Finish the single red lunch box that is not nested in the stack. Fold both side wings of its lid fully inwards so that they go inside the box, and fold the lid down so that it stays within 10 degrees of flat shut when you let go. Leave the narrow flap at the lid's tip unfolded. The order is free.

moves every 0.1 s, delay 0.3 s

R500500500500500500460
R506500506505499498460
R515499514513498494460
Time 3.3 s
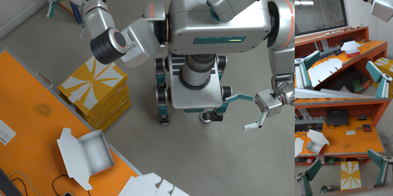C569 R419752420454573449419490558144e468710371 L587788337405507471476539589144e675851399

R526498524523497490460
R536496531530497487460
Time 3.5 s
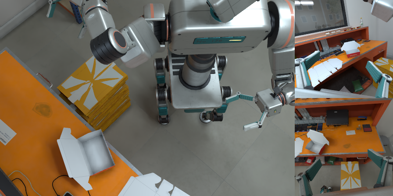C569 R419752420455574450419490558129e469710371 L587788337405507471476539589144e675851399

R543493536534497484460e500519482
R549488538536497482500e493525482
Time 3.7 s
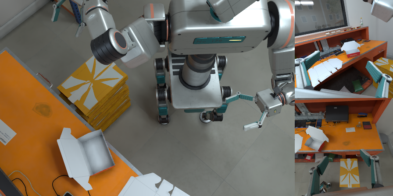C569 R423752423459581457418488556090e469710370 L587788337405507471476539589144e675851399

R555481536535498479500e491527482
R560476533535500477500e489530482
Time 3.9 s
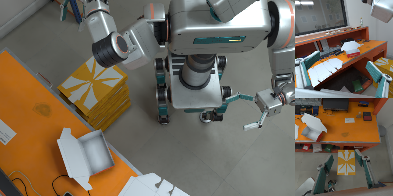C569 R432751430469592477415485551050e470713367 L587788337405507471476539589144e675851399

R566470525533502475500e492530482
R571466517531503473500e489532484
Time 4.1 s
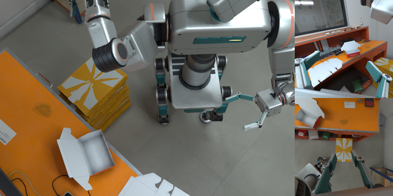C569 R438749435477597491413484548050e468717364 L587788337405507471476539589144e675852399

R574463505527506471500e495532482
R576463492523509470500e498531483
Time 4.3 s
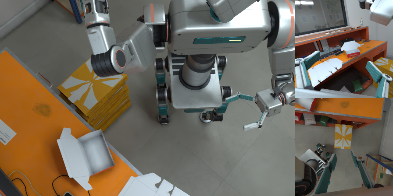C569 R449744439490599509412487546050e467722361 L587788337405507471476539589144e675851399

R574467476518512471500e504532481
R570472461513514473500e513531479
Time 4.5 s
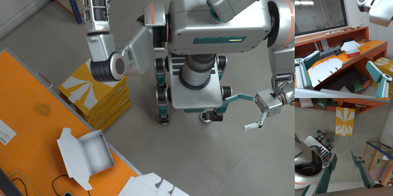C569 R460739441506597525412493546050e466727359 L587788337405507471476539589144e675851399

R562482446507517476500e521533476
R554492436503519479500e506541481
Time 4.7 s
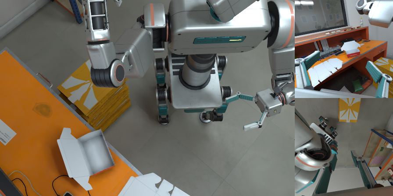C569 R473733438523591535414502551050e466732355 L587788337405507471476539589144e675851399

R540500438500518484500e473549495
R525507448498515490500e436553516
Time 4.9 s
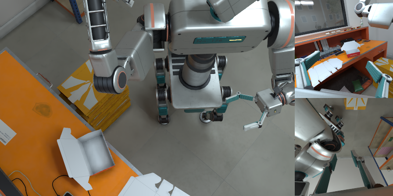C569 R485729427541583537421512561050e469737351 L587788337405507471476539589144e675851399

R513511458497512495500e417548535
R508513463497510497500e417541546
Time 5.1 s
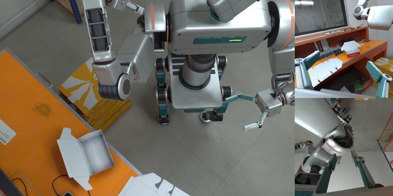C569 R491729419550580534427517566050e468745349 L587788337405507471476539589144e675851399

R507514464497510498500e429534548
R504520458496511500500e433530556
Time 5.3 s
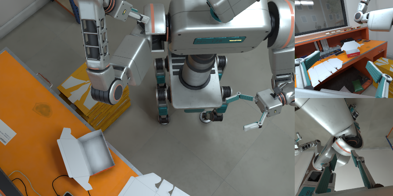C569 R494730412555578529433521571050e456753353 L587788337405507471476539589144e675851399

R500527453495513501500e438526563
R494536448495514504500e438522576
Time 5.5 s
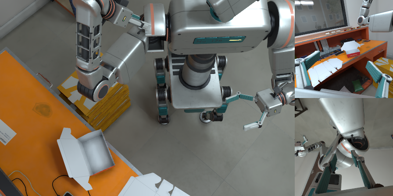C569 R495732406557578526436522574050e444759361 L587788337405507471476539589144e675851399

R488543445494514506500e442514587
R482550445494514509500e451507588
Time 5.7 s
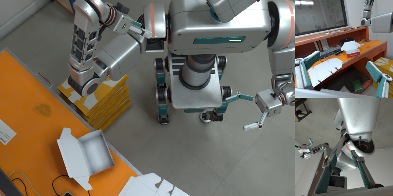C569 R495737396559579519443524578050e434764370 L587788337405507471476539589144e675851399

R476557447495514511500
R470562450495514513500
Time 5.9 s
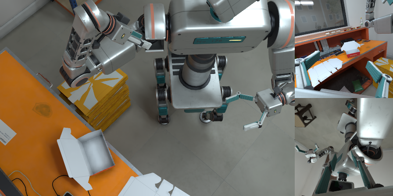C569 R494742390558580514447524581050e424767383 L587788337405507471476539589144e675851399

R465566454496513515500
R460567459496512517500
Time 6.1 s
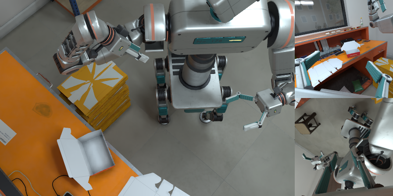C569 R490753379553585507453522585050e418768397 L587788337405507471476539589144e675851399

R457568465497511519500
R455569469497510521500
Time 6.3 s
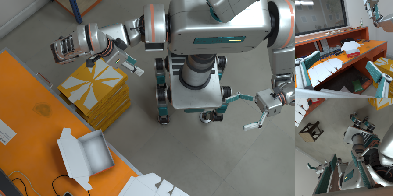C569 R484764371547589502457520588050e415769407 L587788337405507471476539589144e675851399

R453570473498509522500
R451570475498508522500
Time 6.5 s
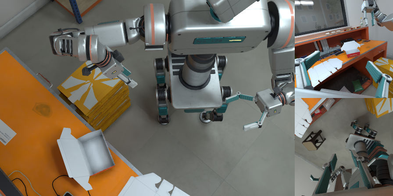C569 R479772367540592499460518590050e413768416 L587788337405507471476539589144e675851399

R450569478497507523500
R450569479496506524500
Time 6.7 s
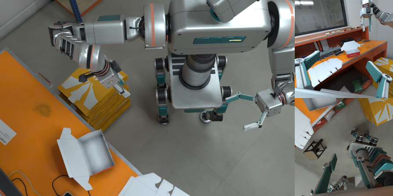C569 R471783362529596497463514592050e412765423 L587788337405507471476539589144e675851399

R450569479495505525500
R451569478494504526500
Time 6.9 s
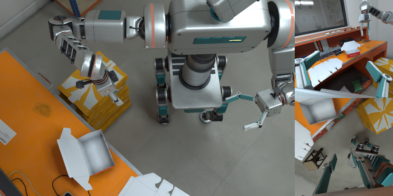C569 R461798357514599495466509594050e412763428 L587788337405507471476539589144e675851399

R454569474491502527500
R459567471488499527500
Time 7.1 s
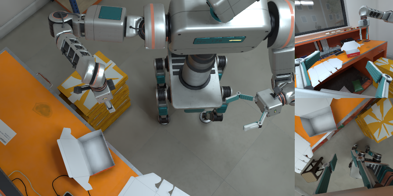C569 R453809354500600493468506594050e412761430 L587788337405507471476539589144e675851399

R468561468486497525500
R477551470486495522500
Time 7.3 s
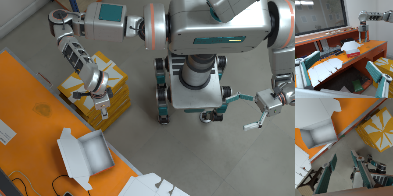C569 R447818351489599491468505595050e412761430 L587788337405507471476539589144e675851399

R488533478489496515500
R495517488
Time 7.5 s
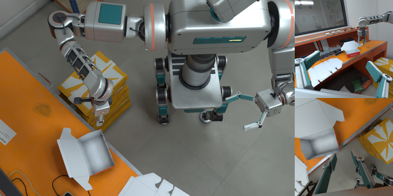C569 R441828346475595484467507594050e412763428 L587788337405507471476539589144e675851399

hold
hold
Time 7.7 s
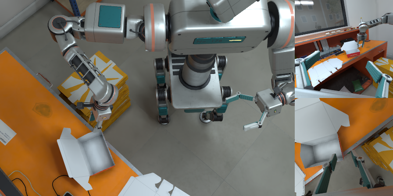C569 R438835342465591478463509593050e412766425 L587788337405507471476539589144e675851399

hold
R499502500
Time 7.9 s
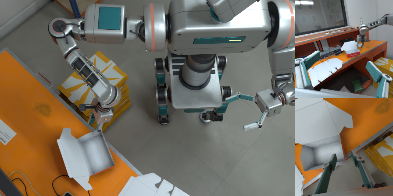C569 R437837340463589475462510592050e412767424 L587788337405507471476539589144e675851399

R496509497
R492519493
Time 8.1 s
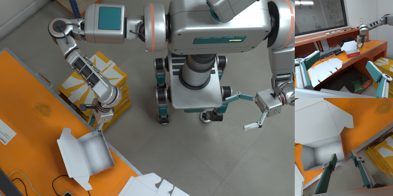C569 R437837340463589475462510592050e412767424 L587788337405507471476539589144e675851399

R489527490
R487532489
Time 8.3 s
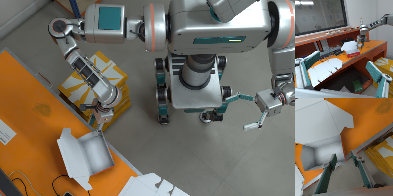C569 R437838340463589475462511592050e412767424 L587788337405507471476539589144e675851399

R489529490
R491525493
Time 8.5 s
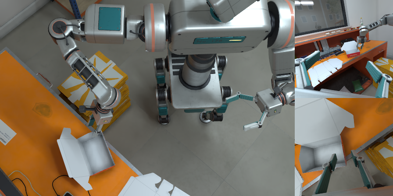C569 R435843338463589475462510592050e412768423 L587788337405507471476539589144e675851399

R493516495
hold
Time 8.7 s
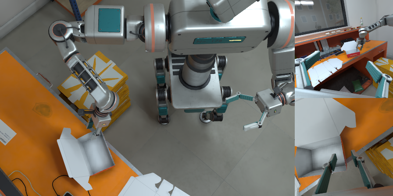C569 R433848337463589475462510592050e412770422 L587788337405507471476539589144e675851399

hold
hold
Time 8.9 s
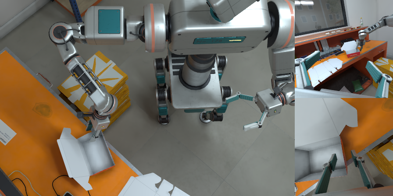C569 R432850336463589475462510592050e412771422 L587788337405507471476539589144e675851399

hold
R500500501500500500460 L500500500500500500460
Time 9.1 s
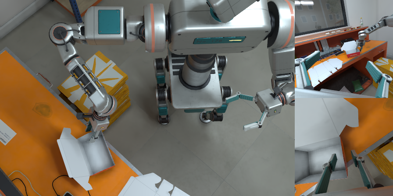C569 R431851336463589475462510592050e412771422 L587788337405507471476539589144e675851399

R501500501500500500460 L500500500500500500460
R501500500500500500460 L500500500500500500460
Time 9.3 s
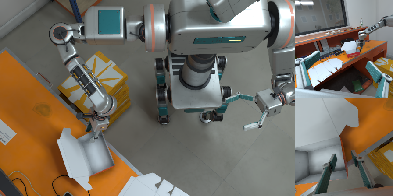C569 R431851336463589475462511592050e412771422 L587788337405507471476539589144e675851399

R500500500500500500461 L500500500500500500460
L500500500500500500460
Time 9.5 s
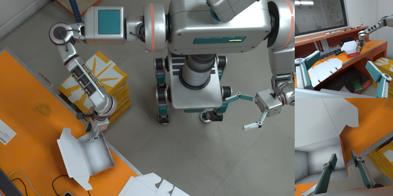C569 R432851336463589475462511592039e412771422 L587788337405507471476539589124e675851399

L500500500500500500460
L500500500500500500460
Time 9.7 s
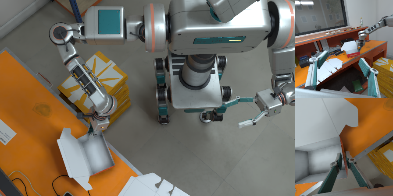C569 R432851336463589475462511592010e412771422 L587788337405507471476539589088e675851399

L500500500500500500460
L500500500500500500468
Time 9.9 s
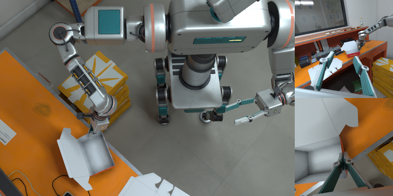C569 R432851336463589475462511592000e412771422 L587788337405507471476539589048e675851399

hold
R500500499500499500500 L499501499
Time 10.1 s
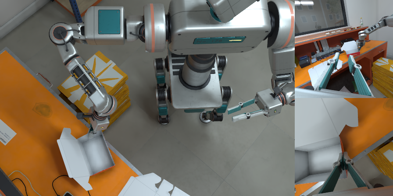C569 R432851336463589475462511592000e412771422 L587788337405507471476539589008e675851399

R497499497500493500500 L493505495501500500500
R493499494500485500500 L486511490503499500500
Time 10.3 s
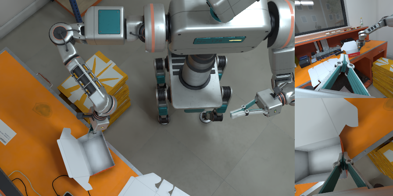C569 R432851336463589475462511592000e412771422 L587788337405507471476539589000e675851399

R490499490500477500500 L477518484504499500500
R489499487500472500500 L471523479505499500500
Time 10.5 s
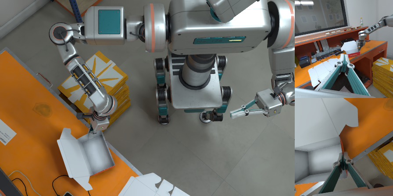C569 R431851335464589473459510590000e412771422 L586789336405507471476539589000e674852399

R492499483500469500500e500484515 L467527475506498501500
R495499480499468499500e500489513 L464528474507498501500
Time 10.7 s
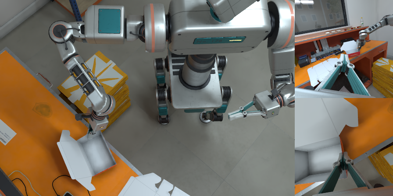C569 R430851334466589470450510586000e412768424 L583791334405508471475537590000e672852398

R499499477499467499500 L463529474507498500500e469505497
R502499475499467500500 L463529474507498500500e469504496
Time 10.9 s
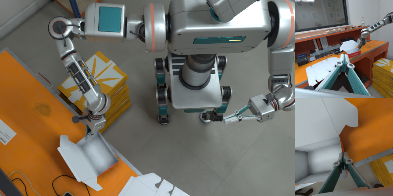C569 R428851332472589465436510576000e412765427 L578795330405508470475534590000e669853398

R506500473499468500500 L464530474507498500500e469504495
R510500472499468500500 L464530474507498500500e470503495
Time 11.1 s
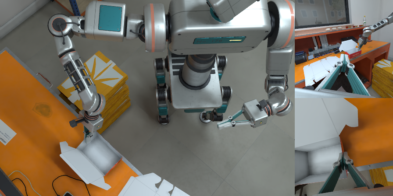C569 R428851328479590461423510563000e412764428 L572800326405509470474531592000e664854397

R515500470499468500500 L464529473506497500500
R518499469500467500500 L463528474506497500500
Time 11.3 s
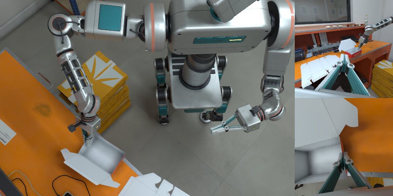C569 R428851324487590458413510548000e412764428 L565804322405510470473527593000e659854396

R522499468500467500500 L464528473506497500500
R526500468500468500500 L464529473507497500500
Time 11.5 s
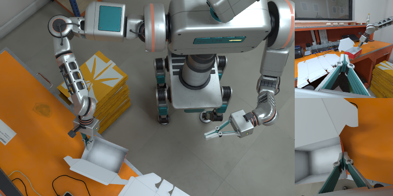C569 R430851319495590456406510532000e412766426 L559809318406511469472523593000e654854396

R527500470499470500500 L464529473507497501500e467496494
R525500474499474500500 L465528475506498501500e468496495
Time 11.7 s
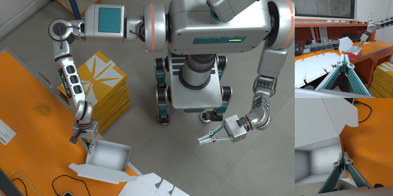C569 R433851314503590456401510514000e412770422 L553814314406512468471520594000e649854395

R517499482499483500500 L475520483
R509500490500491500500 L486511490502499500500
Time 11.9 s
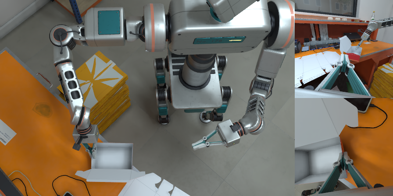C569 R438851309511590457401510496000e413775418 L547819309406513467470516594000e644854393

hold
hold
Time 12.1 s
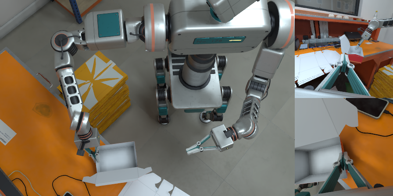C569 R441851305517589459402510483000e413779414 L541823305406514467469513594000e639853393

R500500500 L500500500
hold
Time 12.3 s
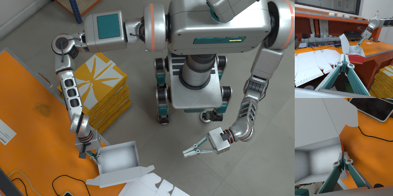C569 R442850304518589459402510481000e414780413 L541824305407514467469513594000e638853392

R500500501500500500540
R500500500500500500540
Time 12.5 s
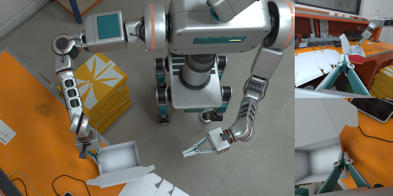C569 R442851304518589459402510481000e414780413 L541824305407514467468513594000e638853392

R500500500500500500540
R500500500500500500540
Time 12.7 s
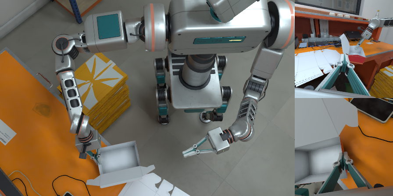C569 R442851304518589459402510481000e414780413 L541824305407514467468513594000e638853393

R500500500500500500530
hold
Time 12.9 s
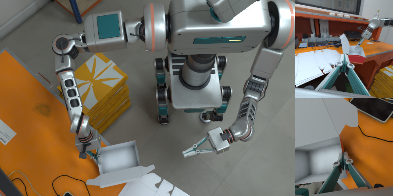C569 R442851304518590459402510481034e414780413 L541824305407514467468513594000e638853393

hold
hold
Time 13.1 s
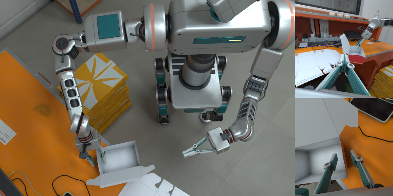C569 R442851304518589459402510481050e414780413 L541824305407514467468513594000e638853393

Le507499497
Le521496490
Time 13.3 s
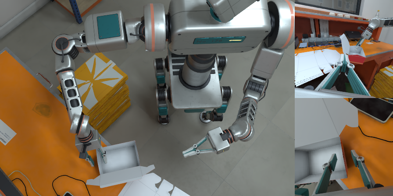C569 R442851304518589459402510481050e414780413 L541824305407514467468513594000e638853393

Le534493483
Le541489479
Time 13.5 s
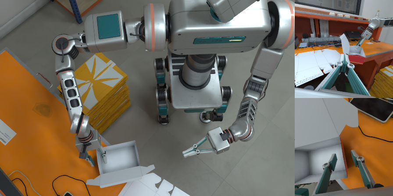C569 R442851304518589459402510481050e414780413 L541824305407514467468513594000e639853392

Le543486477
Le542483476
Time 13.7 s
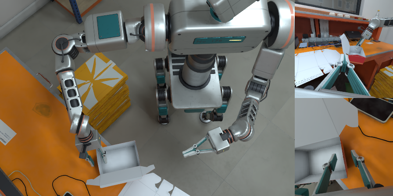C569 R442851304518589459402510481050e414780413 L541824305407514467468513594000e643852390

R499499501 Le540480476
R497488505 L497504497501500500500e529481478
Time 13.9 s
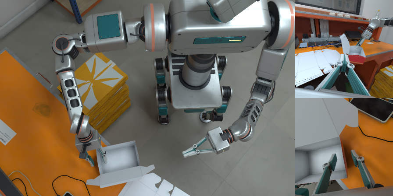C569 R442851304518589459402510481050e414780413 L541823305407514466468513594000e650850386

R495474510500499501500 L492507493502499500500e513486483
R494464510500493503500 L486512489503499500500
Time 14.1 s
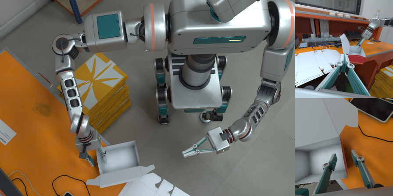C569 R442851304518589459402510481050e414780413 L541824305407514466468513594000e657847382

R495463506501487506500 L481515486504499501500
R496467495501479509500 L477519483504499501500
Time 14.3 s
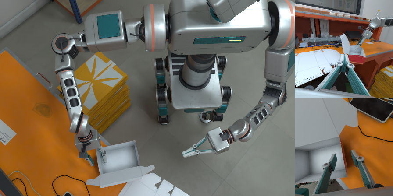C569 R441847305517589459402510481050e413778415 L540824304407515466468512594000e660844379

R497474487502473512500 L474521481504499501500
R499477481502469514500 L472522480505498500500
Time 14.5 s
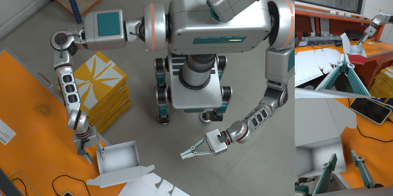C569 R440841307517590460403507475050e413775416 L537827302407515466467510594000e658843377

R500479478502468514500 L472522479505498500500
R500479477502467514500 L474522480505498500500
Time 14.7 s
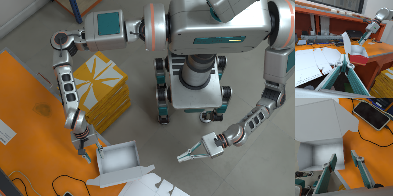C569 R440835305517592464409500458050e414777413 L532831298407515466467507594000e654843376

R500479477502467513500 L476521481504498500500
R500479476503466512500 L479519484504498500500
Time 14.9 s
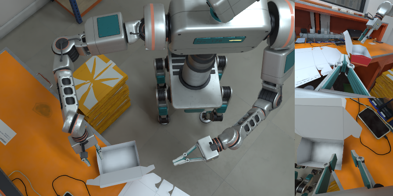C569 R439833302516593467416495446050e415780406 L528834296407516466466505594000e649842375

R500478476503466512500 L482516486
R500479475503465511500 L488511490502499500500e488493494
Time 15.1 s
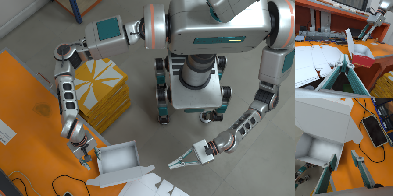C569 R439830298515595471428490431050e417781400 L524837293408517465465502594000e644841373

R500480474503465510500
R500483473503465509500
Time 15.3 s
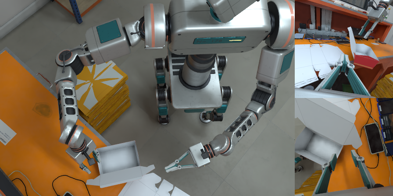C569 R439825293514596477448487416050e420781392 L520840290408517465464501593000e640840372

R500485472503465509500
R499488471504465508500
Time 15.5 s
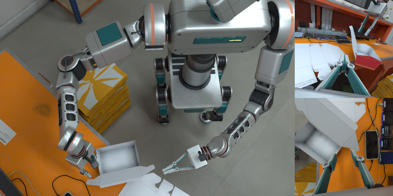C569 R439823290513597480462487409050e424779385 L519841289408517465464500593000e638839371

R499490469504465508500
R499492469503467506500
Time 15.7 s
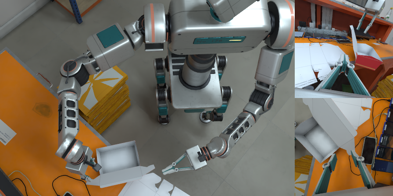C569 R439820284512598486486488402050e428776378 L519842289408518465464500593000e639838371

R499495470503471505500
R499497478502480504500
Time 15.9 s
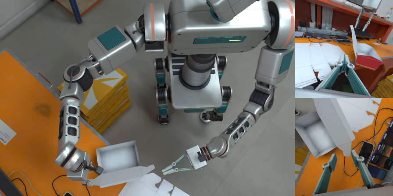C569 R439819281511599490501490401050e434772370 L519841289408518465464500593000e639838371

hold
hold
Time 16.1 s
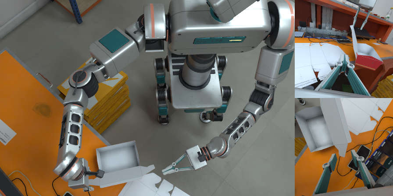C569 R438818276510599494519492402050e441768362 L519842289408518465464500593000e639838371

hold
hold
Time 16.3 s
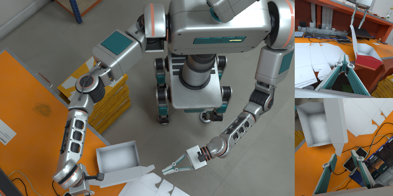C569 R438817273509600496528493404050e446766358 L519842289408518465464500593000e639838371

hold
Le503498497
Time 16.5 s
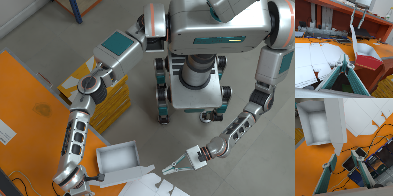C569 R438817273508600495528493404050e447766358 L519841289408518465464500593000e639838371

R500500500 Le510492491
Le516486484
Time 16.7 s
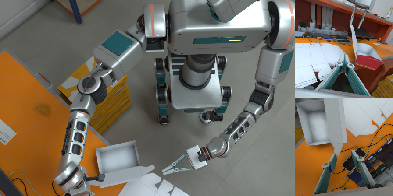C569 R438817273508600495528493404050e447766358 L519841289408518465464500593000e639838371

Le520481480
L500500500e520478479
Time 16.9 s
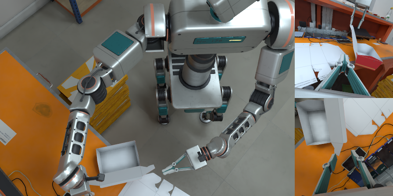C569 R438817273508600495528493404050e447766358 L519841289408518465464500593000e640838370

Le519476478
Le517475479
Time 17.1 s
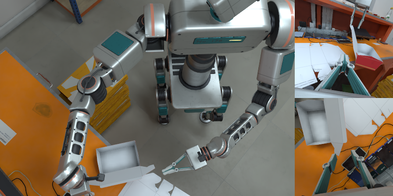C569 R438817273508600495528493404050e447766358 L519841289408518465464500593000e643835367

R499503501 L496501500e510476481
R498514505501500500500 L483501498e491482486
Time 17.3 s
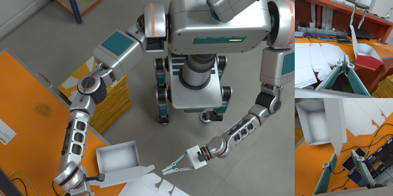C569 R438817273508600495528493404050e447766358 L519841289408518465464500593000e646831364

R496525510503500501500 L469502497e472489492
R495534514506500501500 L462503494
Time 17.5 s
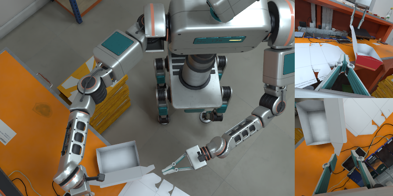C569 R438817273508600495528493404050e446766358 L519841289408517464464500593000e648827360

R496534515509500502500 L464502493
R497529517511500502500 L475496499
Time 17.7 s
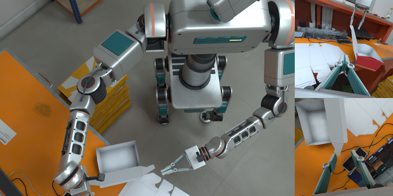C569 R438821274508600496528494404050e445768359 L514842289408517465464500593000e644825359

R497522517511500502500 L484491508
R496514518509500502500 L491487514
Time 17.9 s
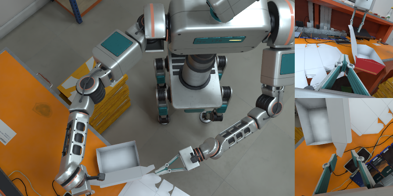C569 R437828277507600502528500404050e445770359 L507842287408517465464500593000e637825359

R497507516508500502500 L495487515
R497503512 L497490511e507495496
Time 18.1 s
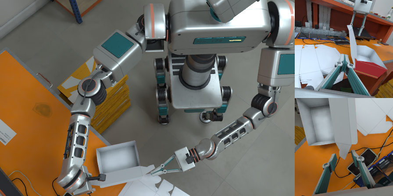C569 R437831279506600507528505404050e447771358 L505841288408518465464500593000e635823358

hold
hold
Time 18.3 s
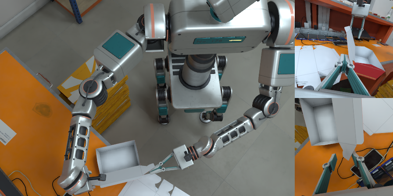C569 R436832282505599512528511405050e447771358 L504838291408518465464500593000e636821357

hold
hold
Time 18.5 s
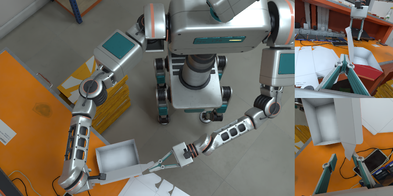C569 R436833283504599514528512405050e447771358 L504837292408518465464500593000e637821356

R500499500500500500460
R500500500500500500460
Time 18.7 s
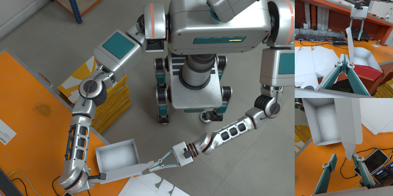C569 R436833283504599514528512405050e447771358 L503837292408518465464500593000e637821356

R500500500500500500460
R500500500500500500460
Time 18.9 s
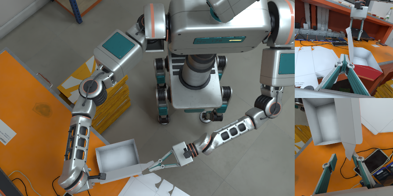C569 R436833283504599514528512405050e447771358 L503837292408518465464500593000e637821356

hold
hold
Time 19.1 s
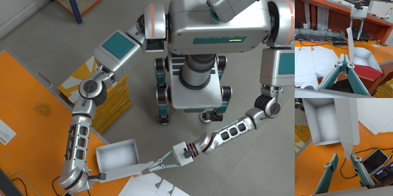C569 R436833283504599514528512405016e447771358 L503837292408518465464500593000e637821356

hold
R500500502500506500500
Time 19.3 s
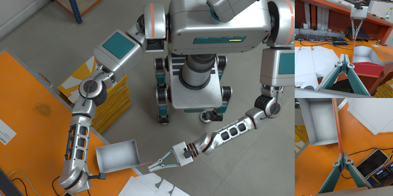C569 R436832283504599514528512405000e447771358 L503837292408518465464500593000e637821356

R499499505499516502500
R499498509499527503500
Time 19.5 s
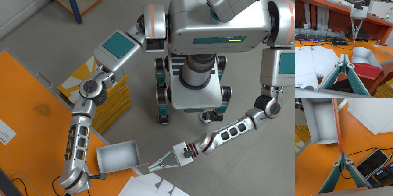C569 R436832283504599514528512405000e447771358 L504837292408518465464500593000e637821356

R499497512499535504500
R500497514499540504500
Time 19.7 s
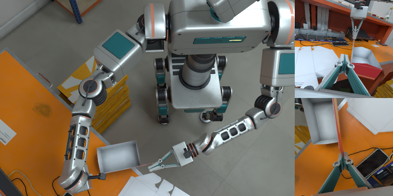C569 R436832284504599514522512403000e445771359 L504837292408518465464500593000e637821356

R501498514499542504500
R503498514499543504500
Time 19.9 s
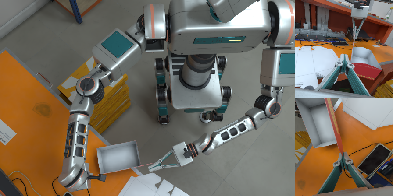C569 R435832286504599512498512401000e442772362 L504837292408518465464500593000e637821356

R505498514499543504500e483511518
R507498513499543505500e486512516
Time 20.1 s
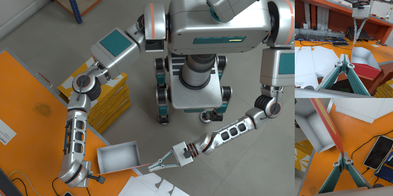C569 R436831289504599510474510404000e438773365 L504837292408518465464500593000e637821356

R508499512499543505500e488508514
R510499511499544505500e490505512
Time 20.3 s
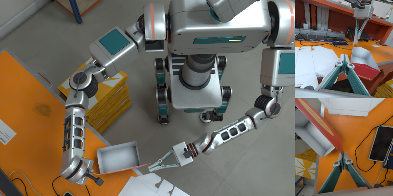C569 R437831291504600508451509413000e435775369 L504837292408518465464500593000e637821356

R511499509499544505500
R512500508499543504500
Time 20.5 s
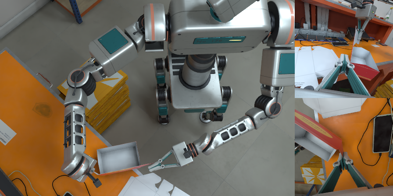C569 R438831292503600507436507423000e433777371 L504837292408518465464500593000e637820356

R513500506499543504500e496502505
R513500505499543504500e498502501
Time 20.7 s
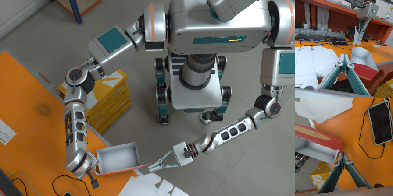C569 R439831294501600506419504441000e431777373 L503837292408518465464500593000e637820356

R514500503499544505500e499498500
R514501502500543505500e502499498
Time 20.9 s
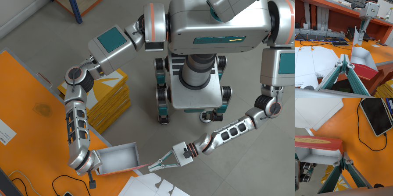C569 R442831295500600505407502462000e431778374 L503837292408518465464500593000e637820356

R514501500499543505500e504499494
R511501499500534504500e504499495 Le502494496
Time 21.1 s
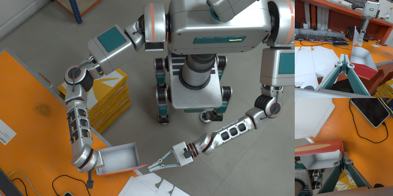C569 R444831296499600505401499486000e430778375 L503837292408518465464500593000e637821356

Le504486491
R503501500500509501500 Le505481488
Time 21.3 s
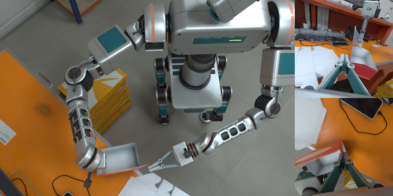C569 R447831296496600505401496516000e431778374 L503837292408518465464500593000e637821356

Le504480488
hold
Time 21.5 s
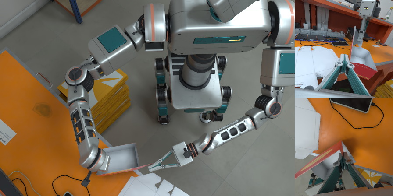C569 R448831295496600505404494527000e431778373 L503837292408518465464500593000e638819355

R500500500 Le502487493
hold
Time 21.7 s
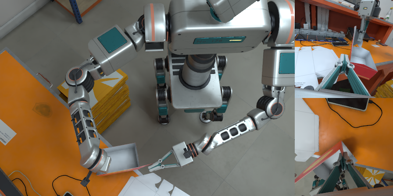C569 R448831295496600505404494528000e431778373 L504837292408518465464500593000e638816353

L500500500e501490495
Le501492496
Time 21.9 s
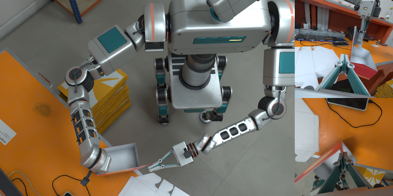C569 R448831295496600505404494528000e431778373 L504837292408518465464500593000e639814352

R501500499500502500500 L500500502
R504501499500511501500 L500499509
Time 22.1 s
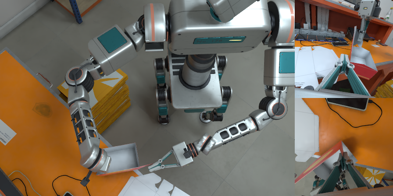C569 R448831295496600505404494528000e431778373 L504837292408518465464500593000e639813351

R506501498500517502500 L498498518e506516508
R505501499500515502500 L496497525e505522512
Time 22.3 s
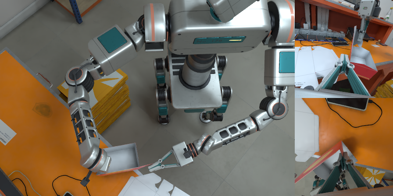C569 R448831295496600505404494529000e431778373 L504837292408518465464500593000e639812351

L492496527e501523514
L486496526
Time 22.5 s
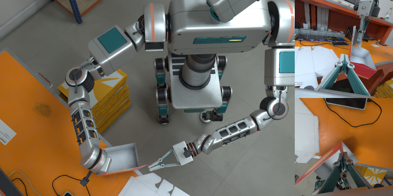C569 R449831295495600506408493539000e432778373 L503837296408518465464500593000e640814352

L480496523
L474497517
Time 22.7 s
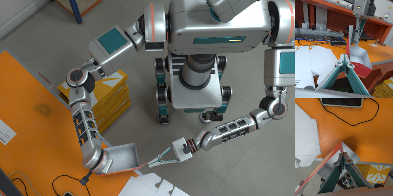C569 R449831295495600506410493543000e432778372 L503837299408518465464500593000e641817354

L471498511
L472498504
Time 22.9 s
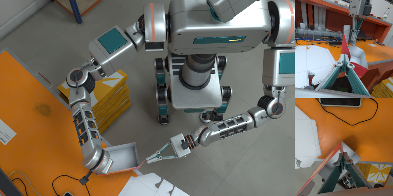C569 R449831295495600506410493543000e432778372 L499836304408518465464500593000e639821356

R499501501498499500500 L476500501
R498503504493497499500 L484502502
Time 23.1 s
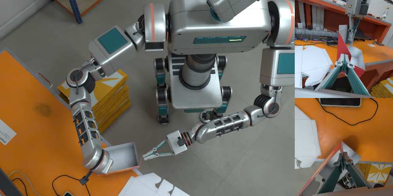C569 R449831295495600506410493544000e432778372 L495835306408518465464500593000e635822358

R496505508486495497500 L491503505e493502502
R494507512480492496500e466513551 L496505508e498504502
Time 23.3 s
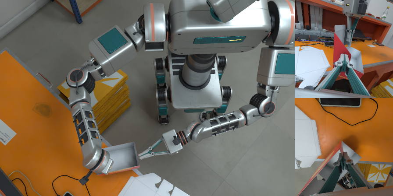C569 R449831295495600506410493543000e432778372 L491835306408518465464500593000e630822358

R493508514477490495500 L498505509e500505503
R493509514476487496500 L498505508e500506504
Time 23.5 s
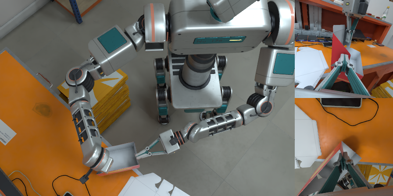C569 R449831296496600499409497541000e429780377 L489836307408518465464500593000e628822359

R493510514476485497500 L499504508e500507505
R493510513477483499500 L499505508e500507506
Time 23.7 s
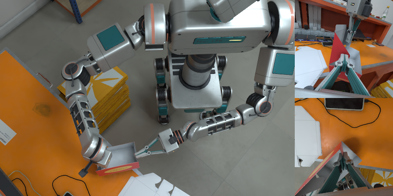C569 R447833298499598482406505535000e423782386 L489837308408518465464500593000e628823359

R493510511478482501500 L499505508
R494509509480483501500 L498506508
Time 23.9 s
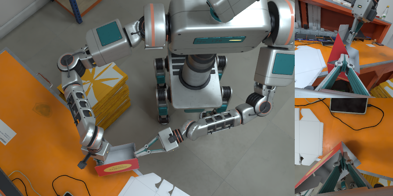C569 R446834300501596472404509528000e418782397 L489837309408518465464500593000e628824360

R496507507484486501500 L498505507
R498504504489491501500 L499504505
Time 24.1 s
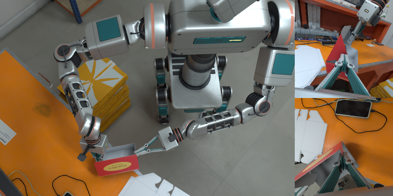C569 R445836302504592460402511517000e415780408 L488838311408518465464500593000e628825361

hold
hold
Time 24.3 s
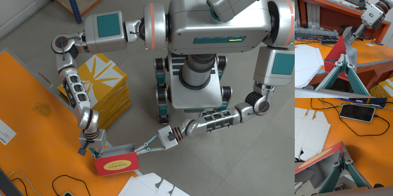C569 R444838303506587452401512508000e413776415 L488839312408518465464500593000e628826362

hold
hold
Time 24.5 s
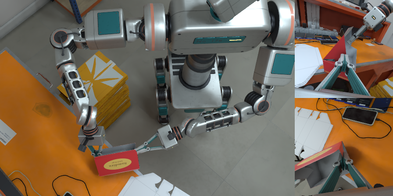C569 R444838304508585448401511504000e413774417 L488839313408518465464500593000e628827363

R489499509500504501500 L512498505e512509504
R477499518500510503500 L525495510e525518509
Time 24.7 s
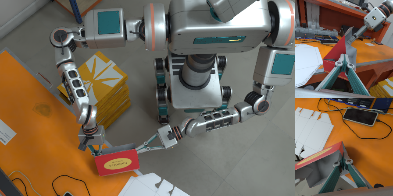C569 R444838304508585448401511503000e413774418 L488840313408518465464500593000e628827363

R467499527500516504500 L542491513e540526515
R464498532499521504500 L552488515e547528519
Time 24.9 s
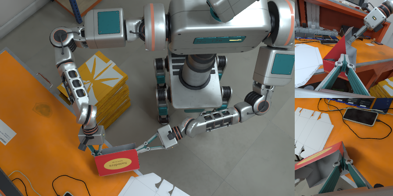C569 R443838304507585448401511504000e413773418 L489839313408518465464500593000e629827363

R466499534500525503500 L559486513e553523519
R470500535500528502500 L560485511
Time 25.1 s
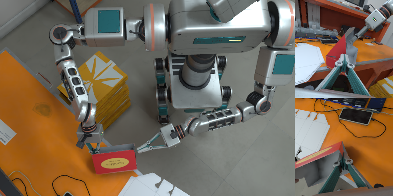C569 R439838308501585447401509512000e412770422 L495838315408518464464500593000e635831365

R476500533501529502500 L556485509
R481500531501529502500 L547487507
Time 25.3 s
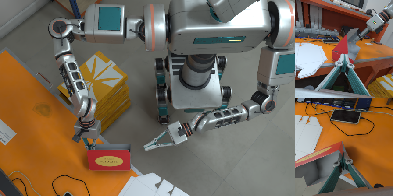C569 R433838314493585447403507525000e412765427 L504836317408518464464500593000e643836368

R488500529501529502500 L530492505
R493500527501529502500 L515496503
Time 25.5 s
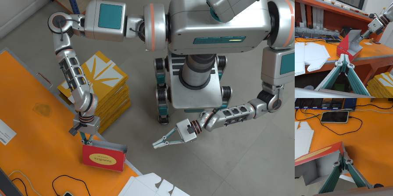C569 R429838320484585449409506540000e412762430 L514834318408518464464500593000e652837370

R499500524501529501500
R504501521501529501500
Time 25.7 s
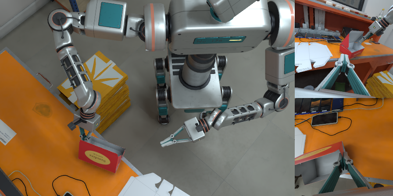C569 R426838325475585453416505554000e412761431 L520832319408518464464500593000e658837370

R508500517502527501500
R510500514502523501500
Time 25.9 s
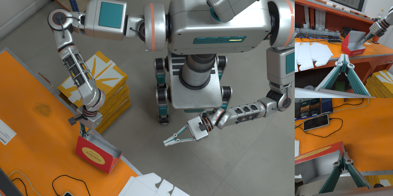C569 R426838329467585458426504567000e412761430 L521832319408518465464500593000e659837370

R508500509501515501500 L500500500
hold
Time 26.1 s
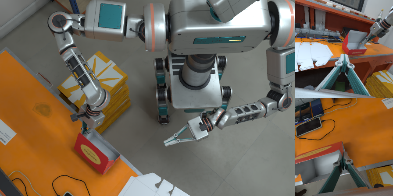C569 R427838333459585466440504580000e412764427 L522832319408518465464500593000e660837370

hold
R501501500500501500500
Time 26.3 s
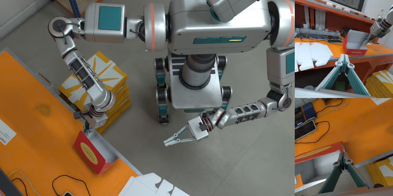C569 R428838334456585470447503585000e412767424 L522832319408518465464500593000e660837370

hold
hold
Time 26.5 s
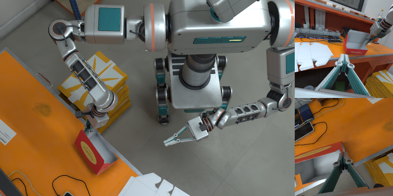C569 R429838334456585470448503586000e412768423 L522832319408518465464500593000e660837370

R500500500500500500514
hold
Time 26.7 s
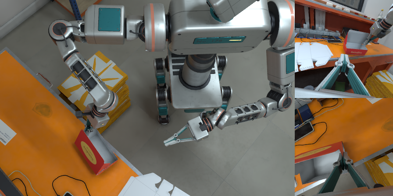C569 R429838334456585471449503586000e412769423 L522832319408518465464500593000e660837370

hold
hold
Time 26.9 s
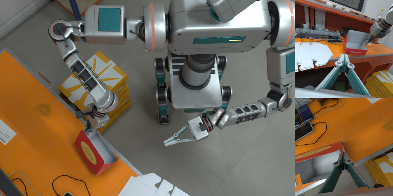C569 R429838334456585471449503586000e412769423 L522832319408518465464500593000e660837370

hold
hold
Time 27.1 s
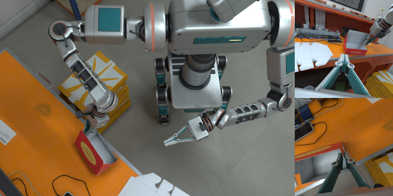C569 R429838334456585471449503586020e412769423 L522832319408518465464500593000e660837370

R504492503
R511477508
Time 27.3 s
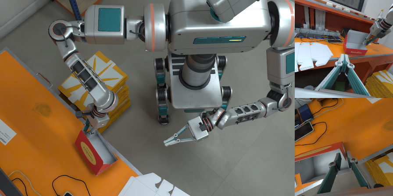C569 R429838334456585471449503586020e412769423 L522832319408518465464500593000e660837370

R520461514
R526449518
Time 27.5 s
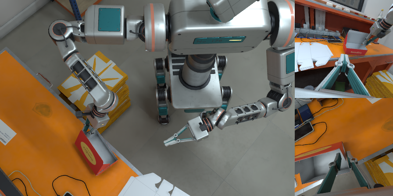C569 R429837335456585471449503586020e412768423 L522832319408518465464500593000e660837370

R526444515502500499500
R521445508503499498500
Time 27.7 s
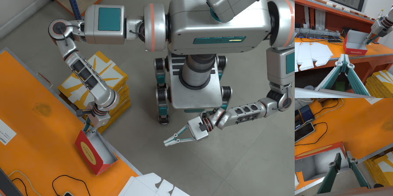C569 R433830337456585470449503586020e412767424 L522832319408518465464500593000e660837370

R511450491506498494500
R497456472509497490500
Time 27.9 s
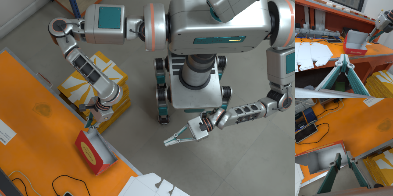C569 R437820339456585471448503586020e412766424 L522831319408518465464500593000e660837370

R488464459511496487500
R485471456511495487500
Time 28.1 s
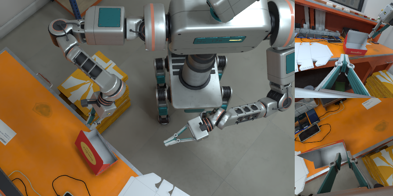C569 R439812338459587473447502585020e412768421 L522831319408518465464500593000e660837370

R486476461509495489500
R491483474
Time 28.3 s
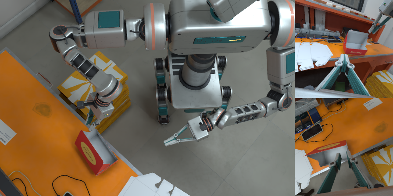C569 R436806331467592478446501584020e413773414 L522832319408518465464500593000e660837370

hold
hold
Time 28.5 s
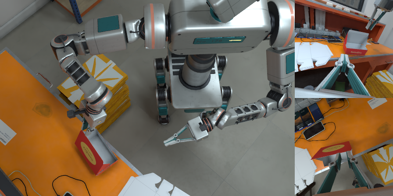C569 R434803326472594481444500583020e415775406 L521832319408518465464500593000e660837370

hold
hold
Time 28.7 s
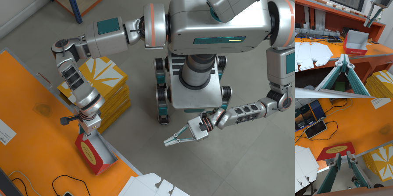C569 R433801323475595482443500582020e416775403 L522832319408518465464500593000e660837370

R499502498500500500530 L500500500500500500540
R496512491501500498500e501499497 L500500500500500500540
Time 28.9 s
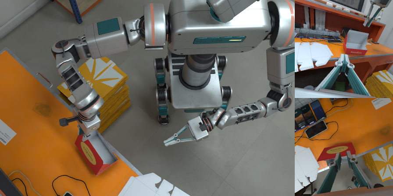C569 R433801323475595482443500582020e416775403 L522832319408518465464500593000e660837370

R494525482503500496500e502501494 L500500500500500500540
R493537477504500495500e503502491 L500500500500500500540
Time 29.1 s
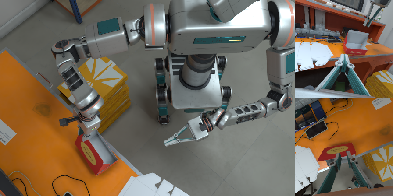C569 R433801322475595482443500582020e416775403 L522832319408518465464500593000e660837370

R495544478504500494500e503505492 L500500500500500500540
R502546489e501507499 L500500500500500500532
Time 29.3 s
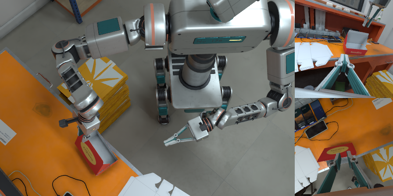C569 R432804320476596483443500582041e416775402 L522832319408518465464500593014e660837370

R510544500
R517541511497500503500
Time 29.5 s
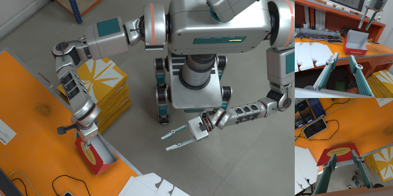C569 R431813316480597487443499582050e417775400 L522832319408518465464500593058e660837370

R522538516493500508500
R522538516491500512500
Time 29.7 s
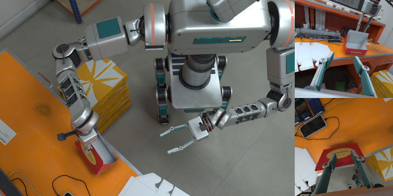C569 R432820316481597487443500582050e417777401 L522831319408518465464500593070e660837370

R520538514490500513500
R515535510491500512500
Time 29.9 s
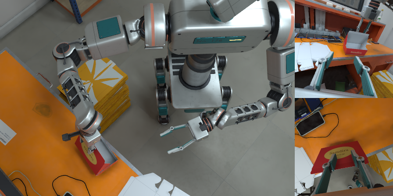C569 R435825318477596485443500582050e416778403 L522832319408518465464500593070e660837370

R511531507492499510500
R506524504494499508500e499501502
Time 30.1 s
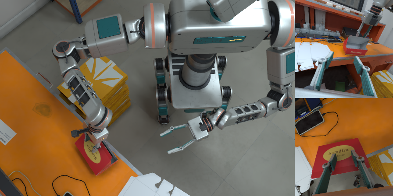C569 R439831320470593480443500582050e415779406 L522832319408518465464500593070e660837370

R503519503495500506500e500496499
R501512501e500493498
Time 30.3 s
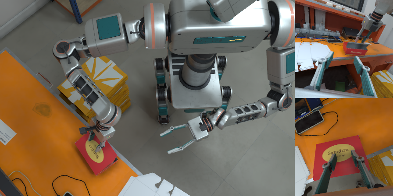C569 R441837321464590475443500582050e415780406 L522832319408518465464500593070e660837370

R500504500e500496499
R499491501
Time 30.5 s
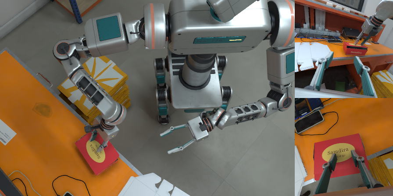C569 R441841322460587472443500582050e415780406 L522832319408518465464500593070e660837370

R497478503
R492463508
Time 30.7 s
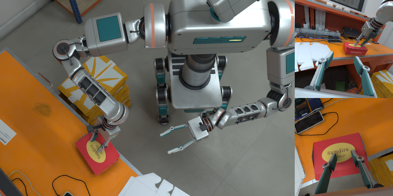C569 R441841322459587471443500582050e415779406 L522832319408518465464500593070e660837370

R485454515
R477448521
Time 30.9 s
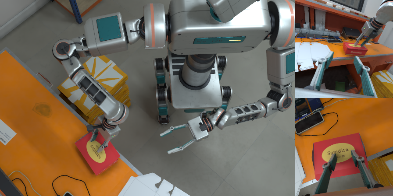C569 R441838323459587471443500582050e415778407 L522832319408518465464500593070e660837370

R472447526
R473450526
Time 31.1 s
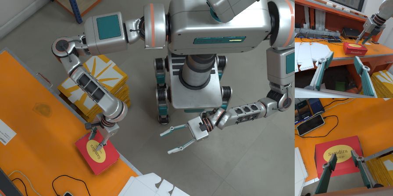C569 R438830325459587471443500582050e414776410 L522831319408518465464500593070e660837370

R476458522
R484473515
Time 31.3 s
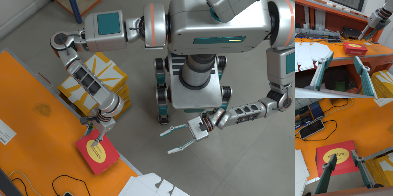C569 R435823328459587471443500582050e413772416 L522832319408518465464500593070e660837370

hold
R497495503
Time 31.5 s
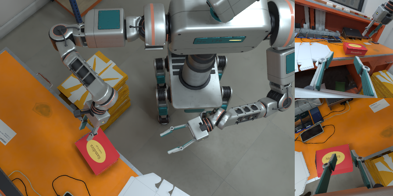C569 R431815332459587471443501582050e412769422 L522831319408518465464500593070e660837370

hold
hold
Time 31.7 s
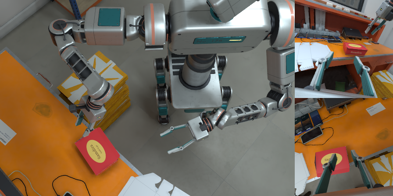C569 R429812334459587471443500582050e412768424 L522832319408518465464500593070e660837370

hold
hold
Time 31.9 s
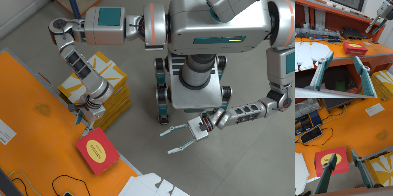C569 R429812334459587471443500582050e412768424 L522832319408518465464500593070e660837370

hold
hold
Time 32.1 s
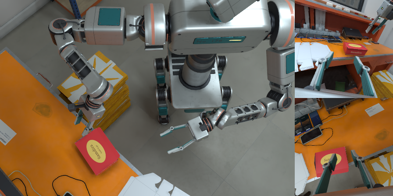C569 R429812334459587471443500582050e412768424 L522832319408518465464500593070e660837370

hold
hold
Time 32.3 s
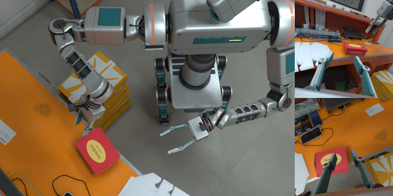C569 R429812334459587471443500582050e412768424 L522832319408518465464500593070e660837370

hold
hold
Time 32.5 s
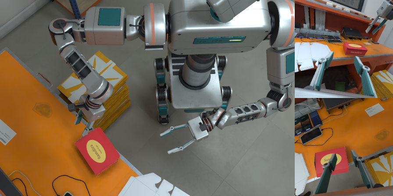C569 R429812334459587471443500582050e412768424 L522832319408518465464500593070e660837370

hold
hold
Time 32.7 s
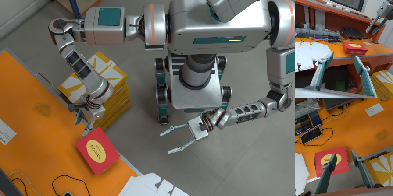C569 R429812334459587471443500582050e412768424 L522832319408518465464500593070e660837370

hold
hold
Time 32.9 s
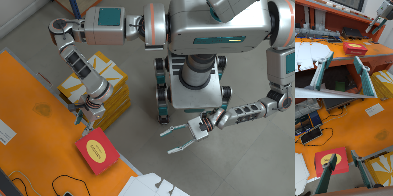C569 R429812334459587471443500582050e412768424 L522832319408518465464500593070e660837370

hold
hold
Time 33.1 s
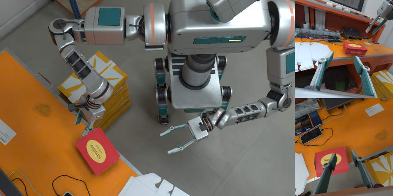C569 R429812334459587471443500582050e412768424 L522832319408518465464500593070e660837370

hold
hold
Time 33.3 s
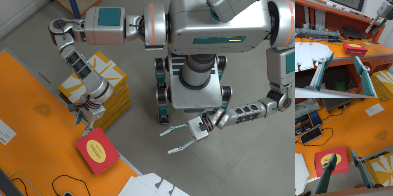C569 R429812334459587471443500582050e412768424 L522832319408518465464500593070e660837370

done
